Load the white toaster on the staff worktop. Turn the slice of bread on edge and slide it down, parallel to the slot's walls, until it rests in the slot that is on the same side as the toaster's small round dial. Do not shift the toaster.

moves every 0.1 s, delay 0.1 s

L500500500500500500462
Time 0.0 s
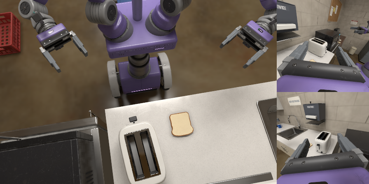C574 R446651320563512423425485436094e440617428 L581655329426507433433503574094e577619416

L498504496499501497500
L496512491497502494500
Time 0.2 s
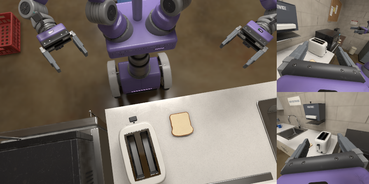C574 R446651320563512423425485436094e440617428 L581656329426507433433503574094e577619416

L493519485495503490500
L491525480493505486500
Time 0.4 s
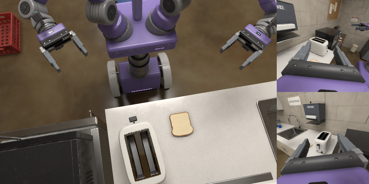C574 R446651320563512423424485436094e440617428 L580659326425510434435509575070e578619414

L490528478493505485500
L489529478493505485500
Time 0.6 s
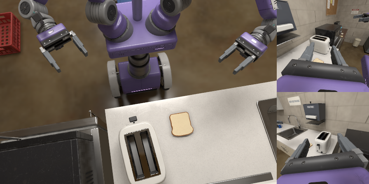C574 R446651320563512423424485436094e440617428 L577665321424515437440521577056e580621411

L489528479492505484500
L488528479493505484500
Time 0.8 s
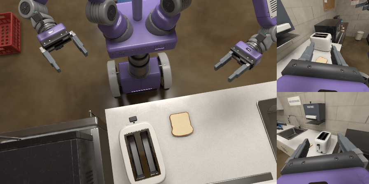C574 R446651320563512423424485436094e440617428 L575671316423520439446532578056e582622407

L488528479493505484500
L488529479493505484500
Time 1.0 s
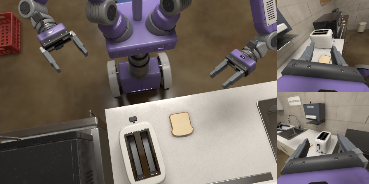C574 R446651320563512423424485436094e440617428 L572678312424526441454542578056e584624403

L488529480492504485500
L488529480492504485500
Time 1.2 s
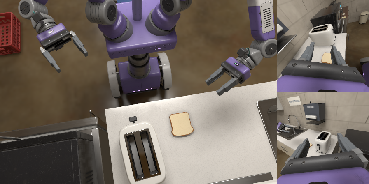C574 R446651320563512423424485436094e440617428 L570684307425532442463552577056e585626399

L488530480493505484500
L487530480493505484500
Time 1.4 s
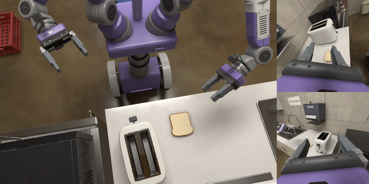C574 R446651320563512423424485436094e440617428 L567691302427537443472561575056e586627395

L487530480493505484500
L487530480493505484500
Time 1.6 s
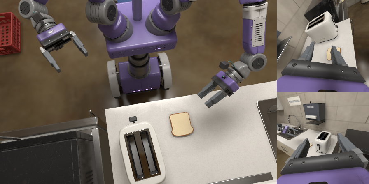C574 R446651320563512423424485436094e440617428 L564697298430543444484567572056e586629391

L487531481492505485500
L487531481492504485500
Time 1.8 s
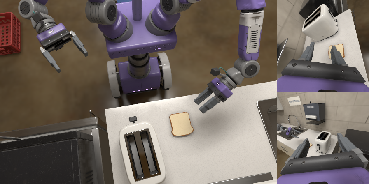C574 R446651320563512423424485436094e440617428 L561704293433548444495573569056e587632387

L487531481493504484500
L487532481493505484500
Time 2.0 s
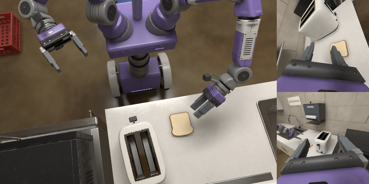C574 R446651320563512423424485436094e440617428 L558711289437553443506577564056e587634382

L487532481493505484500
L487533481493505485500
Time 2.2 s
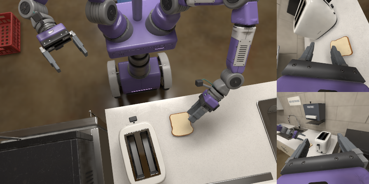C574 R446651320563512423424485436094e440617428 L555719285441557443518578559056e586637378

L488530483493504486500
L490525486494503488500
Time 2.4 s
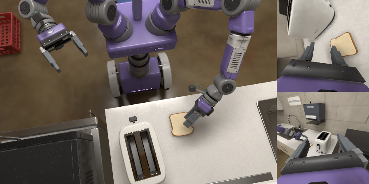C574 R446651320563512423424485436094e440617428 L552726280446561442530579554056e586641373

L494517491496502492500
L497509496498501496500
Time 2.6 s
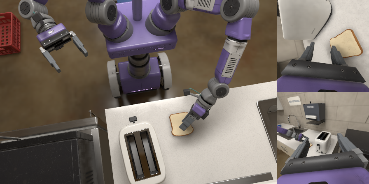C574 R446651320563512423424485436094e440617428 L550731278449563441538578550056e586644369

L499503498499501498500
hold
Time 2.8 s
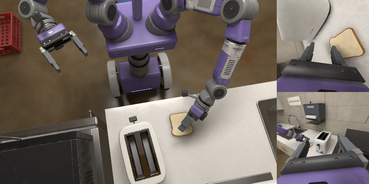C574 R446651320563512423424485436094e440617428 L550732277450563440540578549056e587646368

hold
L500502500
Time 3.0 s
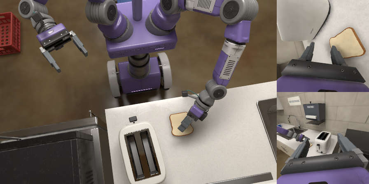C574 R446651320563512423424485436094e440617428 L550733277451563440540577549056e586646368

L499509500
L499517498
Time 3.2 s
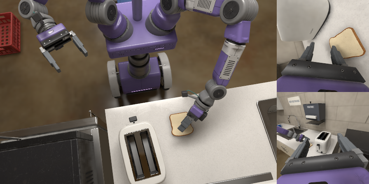C574 R446651320563512423424485436094e440617428 L550733277451563440540577549056e586646367

L499521497
L500521497
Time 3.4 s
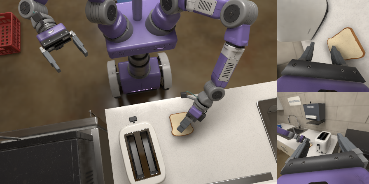C574 R446651320563512423424485436094e440617428 L549738276450563440540577549056e588649366

L500519499
L500516501
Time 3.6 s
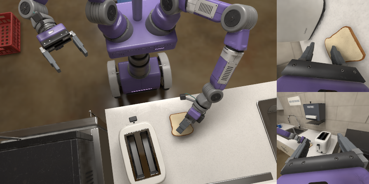C574 R446651320563512423424485436094e440617428 L549742276450563440540577549056e589653365

L500509507
L501503514
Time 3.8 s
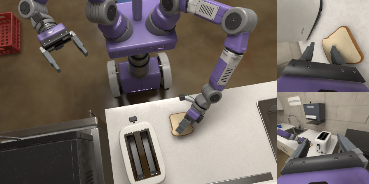C574 R446651320563512423424485436094e440617428 L549745276450563440540578549056e591656364

L502501524
L502501533
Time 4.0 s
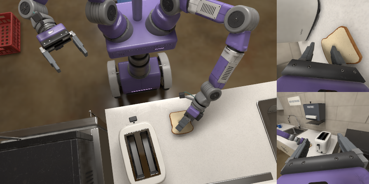C574 R446651320563512423424485436094e440617428 L550745280451563440540578548056e594657366

L503501538
L503502538
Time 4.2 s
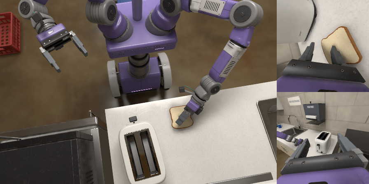C574 R446651320563512423425485436094e440617428 L550745287451563440540578549056e599657372

L502502538
L501501537
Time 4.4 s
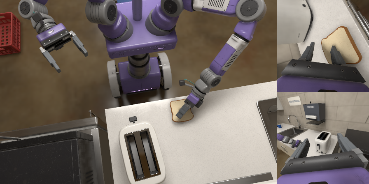C574 R446651320563512423425485436094e440617428 L551746296451563440540578549056e606660379

L502501532
L501499525500500501500
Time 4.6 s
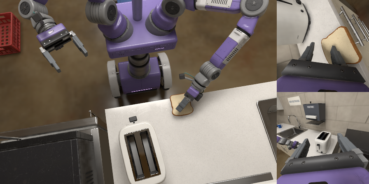C574 R446651320563512423425485436094e440617428 L551745303451563440540578549056e612664388

L500492514497500503500
L500486508495501505500
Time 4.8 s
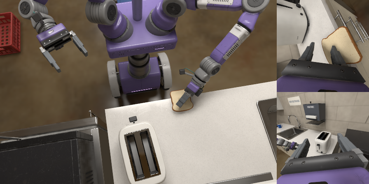C574 R446651320563512423425485436094e440617428 L551745308450562439539578548056e616667394

L499489518492501507500
L497494530490500509500
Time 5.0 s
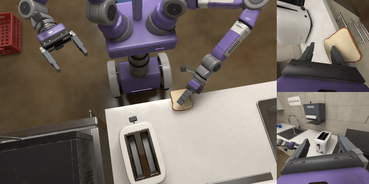C574 R446651320563512423425485436094e440617428 L551741310447557437537582544056e617668398

L497495536489500510500
L496496536488500510500
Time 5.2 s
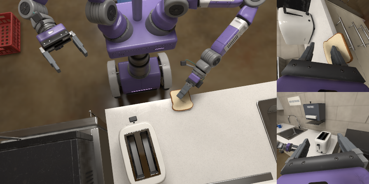C574 R446651320563512423425485436094e440617428 L551740318444548433530588537056e622678410

L495499534488500510500
L496503531488500510500
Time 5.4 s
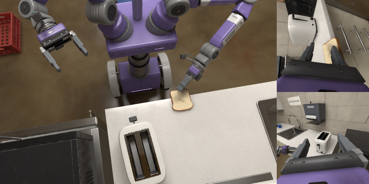C574 R446651320563512423425485436094e440617428 L550740326441537428523593528056e623688423

L499514522488501510500e494528526
L501524511488502511500
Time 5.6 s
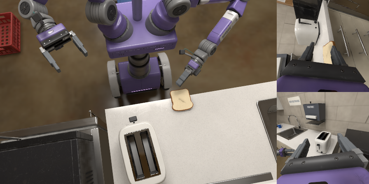C574 R446651320563512423425485436094e440617428 L549741332438525426516597519056e622696433

L503530502489502510500
L501529496490502509500
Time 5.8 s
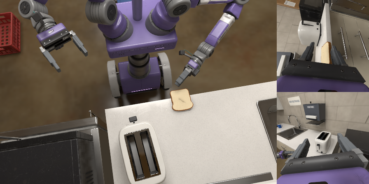C574 R446651320563512423424485436094e440617428 L549747334436513425509599510056e621702435

L498518485493501507500
L497506475496500504500
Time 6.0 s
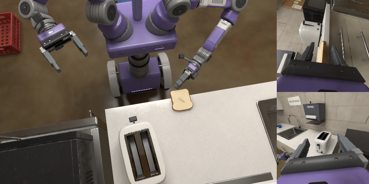C574 R446651320563512423424485436094e440617428 L550753332434503425502600503056e620710433

L499501477
L501500484
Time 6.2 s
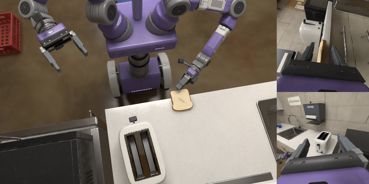C574 R446651320563512423424485436094e440617428 L549754326434500425500600500056e619715428

L501500492500500500500
hold
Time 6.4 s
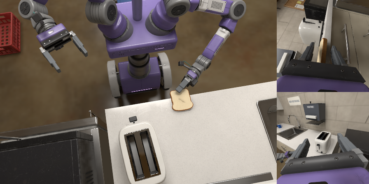C574 R446651320563512423424485436094e440617428 L549754323434500425500600500056e619716425

hold
hold
L500500500500500500460
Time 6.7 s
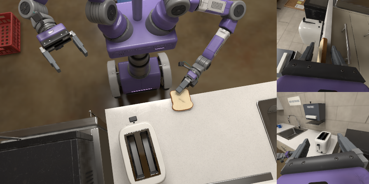C574 R446651320563512423424485436094e440617428 L549754323434500425500600500056e619716424

L500500500500500500460
L500500500500500500460
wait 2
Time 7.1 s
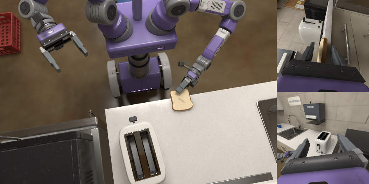C574 R446651320563512423424485436094e440617428 L549754323434500425500600500056e619716424

L500500500500500500462
hold
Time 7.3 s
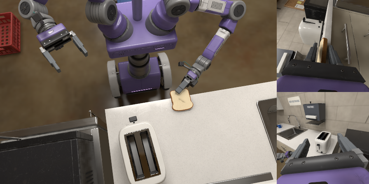C574 R446651320563512423424485436094e440617428 L549754323434500425500600500031e619716424

hold
hold
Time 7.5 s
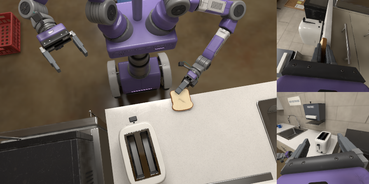C574 R446651320563512423424485436094e440617428 L549754323434500425500600500016e619716424

hold
hold
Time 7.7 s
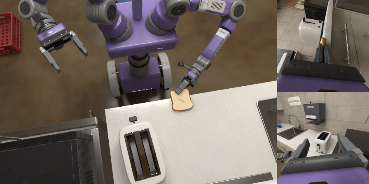C574 R446651320563512423424485436094e440617428 L549754323434500425500600500008e619716424

hold
L500500500500500500497
hold
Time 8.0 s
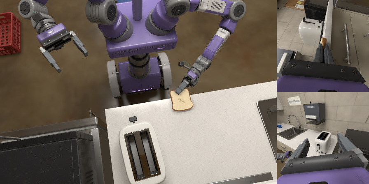C574 R446651320563512423424485436094e440617428 L549754323434500425500600500007e619716424

hold
L501492497505500501500
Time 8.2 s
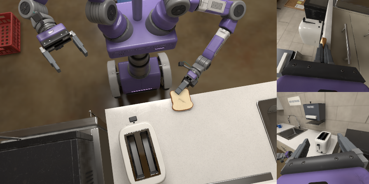C574 R446651320563512423424485436094e440617428 L549754323434500425500600500006e619716424

L502483494510500502500
L502476492514500502508
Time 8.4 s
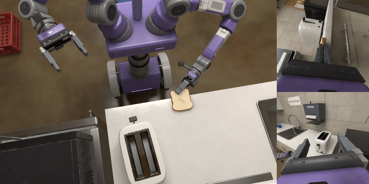C574 R446651320563512423424485436094e440617428 L549752323434502425499600503005e620715424

L501471490516500503500
L500468489517499504500
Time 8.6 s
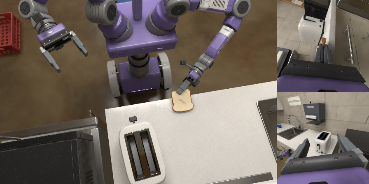C574 R446651320563512423424485436094e440617428 L550747321434508425497599514005e622707422

L500467488517498504500
L497465487516495506500
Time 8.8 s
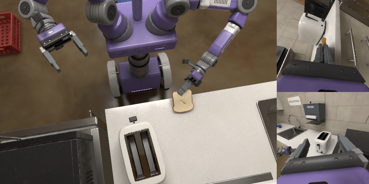C574 R446651320563512423424485436094e440617428 L550740318434516427494596527007e623697419

L493464485513492508500
L491466483510490510500
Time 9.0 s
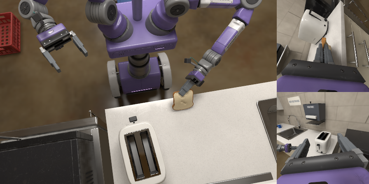C574 R446651320563512423424485436094e440617428 L549732316436523427489592539006e623689417

L492467481507488510500e493571499
L494467478506486510500
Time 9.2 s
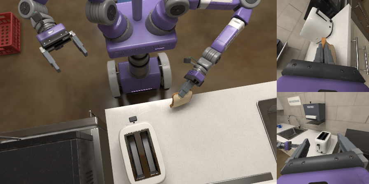C574 R446651320563512423424485436094e440617428 L547725312439525424479587545006e623697418

L494467476506485510500
L492467476506485510500
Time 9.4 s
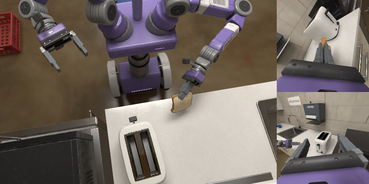C574 R446651320563512423424485436094e440617428 L546717307445524420468583546006e621712415

L490466478507485510500
L489466481507485510500
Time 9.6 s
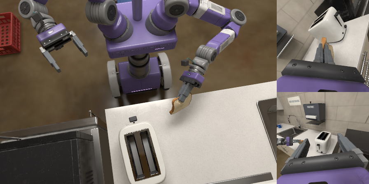C574 R446651320563512423424485436094e440617428 L544710302453524415457577546006e618719406

L487466484506486510500e484494448
L486466488506486510500e483487449
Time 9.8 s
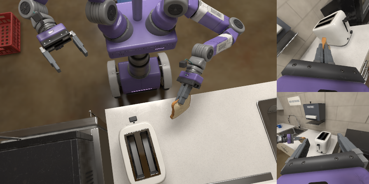C574 R446651320563512423424485436094e440617428 L542702297461526412446571545006e615719395

L486468491506485510500e482478451
L487470493506485510500e481473455
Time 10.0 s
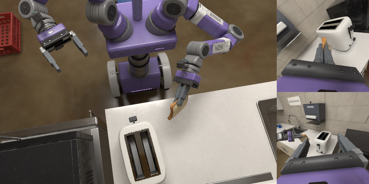C574 R446651320562512423424485436094e440617428 L539694295468527409436564542006e611717383

L487472492506486510500e479471459
L486474487507486510500e474470459
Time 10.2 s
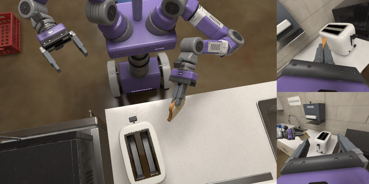C574 R446651320562512423424485436094e440617428 L536688293476529407426557537006e607711373

L485477482507486510500e470470461
L483481478506486510500e465472464
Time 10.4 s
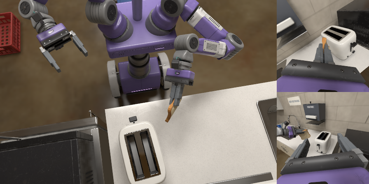C574 R446651320562512423424485436094e440617428 L533682290484532407418549531006e602704364

L481484475506486510500e462475467
L479489472506486509500e459478470
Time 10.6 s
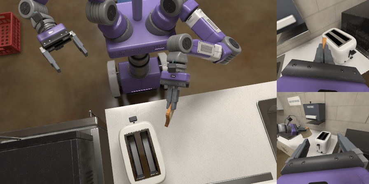C574 R446651320562512423424485436094e440617428 L529677285491536407412541524006e594698356

L477494470506486509500
L475498467506486510500
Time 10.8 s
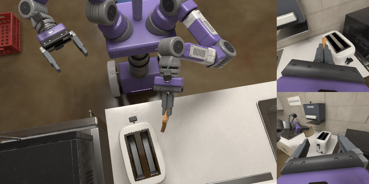C574 R446651320562512423424485436094e440617428 L524675279498540408407533516006e585693349

L473501465506487510500
L472503464506487510500
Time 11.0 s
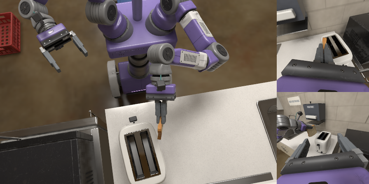C574 R446651320562512423424485436094e440617428 L519674272505545411403525507006e575689344

L473503464506486510500
L473503465506487510500
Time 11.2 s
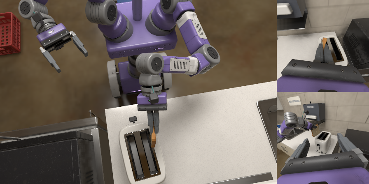C574 R446651320562512423424485436094e440617428 L513674264510550414401517498006e564686340

L474503466505488509500
L477503470504489508500
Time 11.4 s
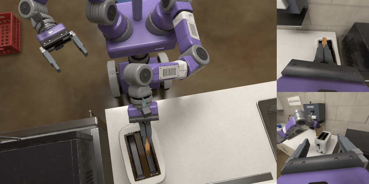C574 R446651320562512423424485436094e440617428 L507675256515555418401509488006e552682338

L481502475504491507500
L488501484502494505500
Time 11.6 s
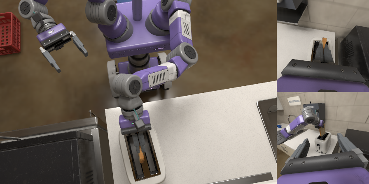C574 R446651320562512423424485436094e440617428 L502676249519559422402504479006e540677338

L495501492501497502500
L500501496
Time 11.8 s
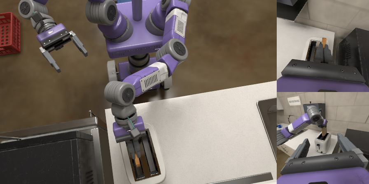C574 R446651320562512423424485436094e440617428 L498676245521562424403500474006e531674340

hold
hold
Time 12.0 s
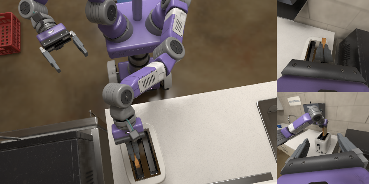C574 R446651320563512423424485436094e440617428 L498676245521563425404500473006e529673340

hold
hold
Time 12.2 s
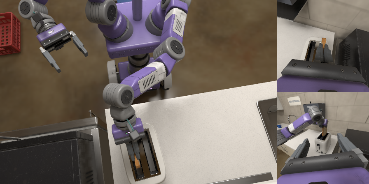C574 R446651320563512423424485436094e440617428 L498676244521562425404500473006e529673340

hold
L499504499
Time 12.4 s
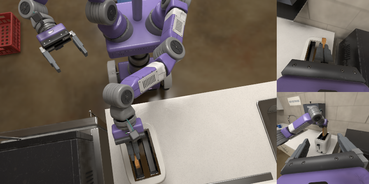C574 R446651320563512423424485436094e440617428 L498676244521562425404500473006e529673340

L499509498
L499514498
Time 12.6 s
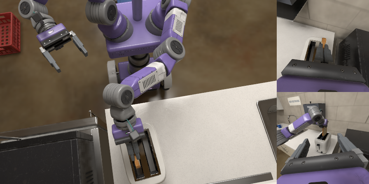C574 R446651320563512423424485436094e440617428 L498677244521562425404500473006e529673340

L499518498
L499519499
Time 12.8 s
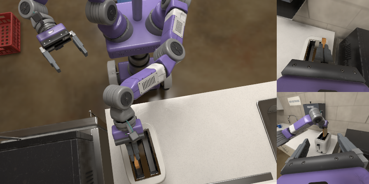C574 R446651320563512423424485436094e440617428 L498680244521562425404500473006e530675340

L499520500500501500500e507518496
L500523500
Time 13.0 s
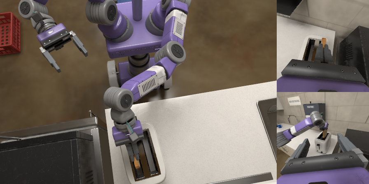C574 R446651320563512423424485436094e440617428 L498684244521562425404500473006e531678339

L500524500
L500524499
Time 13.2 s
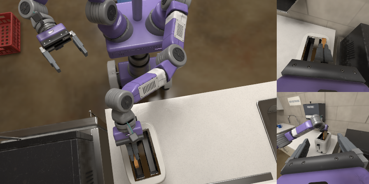C574 R446651320563512423424485436094e440617428 L498689244520562425403500474006e533683338

L500524500
L500519500
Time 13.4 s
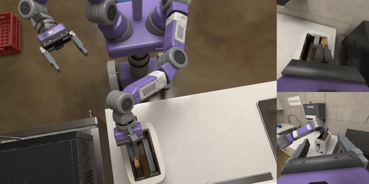C574 R446651320563512423424485436094e440617428 L498694243520562425403500474006e534686337

L500514500
L500507500
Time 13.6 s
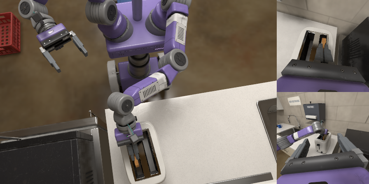C574 R446651320563512423424485436094e440617428 L498699243520562425403500474006e535689337

hold
hold
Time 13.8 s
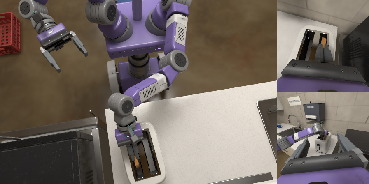C574 R446651320563512423424485436094e440617428 L498701243520562424403500474006e536690337

L500500501500500500540
L499500501500500500540
L499500501500500500540
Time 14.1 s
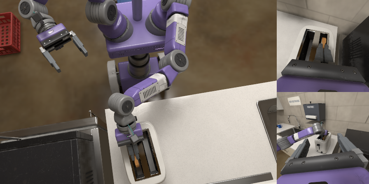C574 R446651320563512423424485436094e440617428 L498701244520562424403500474006e536690337

L499500502500500500540
L500500502500500500540
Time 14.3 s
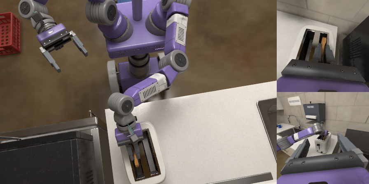C574 R446651320563512423424485436094e440617428 L497701244520562424403500474022e536690337

L500499502500500500540
L500494502500500500540
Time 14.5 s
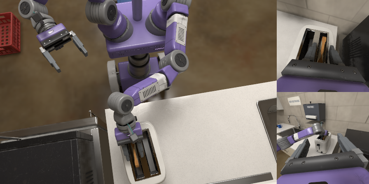C574 R446651320563512423424485436094e440617428 L497701244520562424403500474050e536691337

L499488503500500500529
L498479507
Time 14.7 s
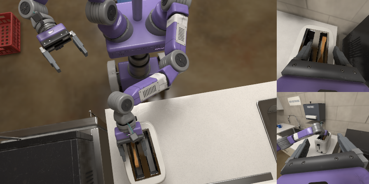C574 R446651320563512423424485436094e440617428 L497700245520562424403500474079e536690337

L498473511
L496469516
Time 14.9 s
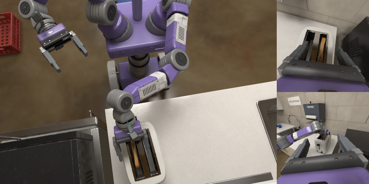C574 R446651320563512423424485436094e440617428 L497695246520562424403500474094e536688337

L494468521e499488502
L493469524
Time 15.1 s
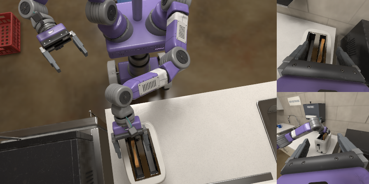C574 R446651320563512423424485436094e440617428 L496689250520562424403500474094e536684337

L494470524
L495475520
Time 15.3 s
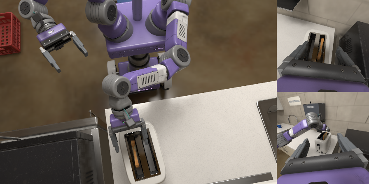C574 R446651320563512423424485436094e440617428 L495682255520562424403500474094e536682338

L496483514
L498492506
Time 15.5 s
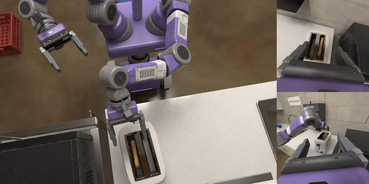C574 R446651320563512423424485436094e440617428 L493676260520562424403500474094e536678338

hold
L500500500
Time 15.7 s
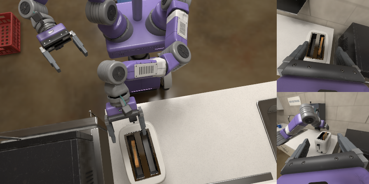C574 R446651320563512423424485436094e440617428 L493674261520562424403500474094e535677338

hold
hold
hold
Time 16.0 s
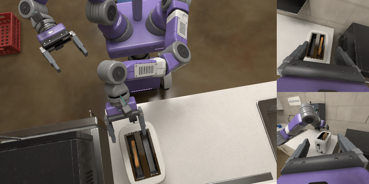C574 R446651320563512423424485436094e440617428 L493674261520562424403500474094e535677338

hold
hold
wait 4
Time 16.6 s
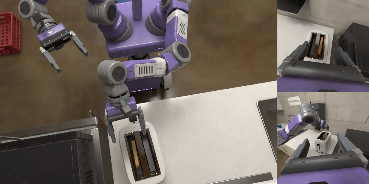C574 R446651320563512423424485436094e440617428 L493674261520562424403500474094e535677338

hold
hold
hold
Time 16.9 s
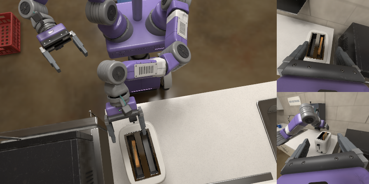C574 R446651320563512423424485436094e440617428 L493674261520562424403500474094e535677338

hold
hold
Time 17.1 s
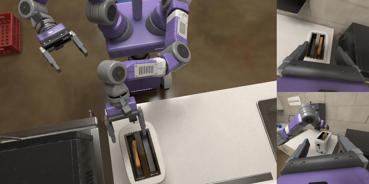C574 R446651320563512423424485436094e440617428 L493674261520562424403500474094e535677338

hold
hold
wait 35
done
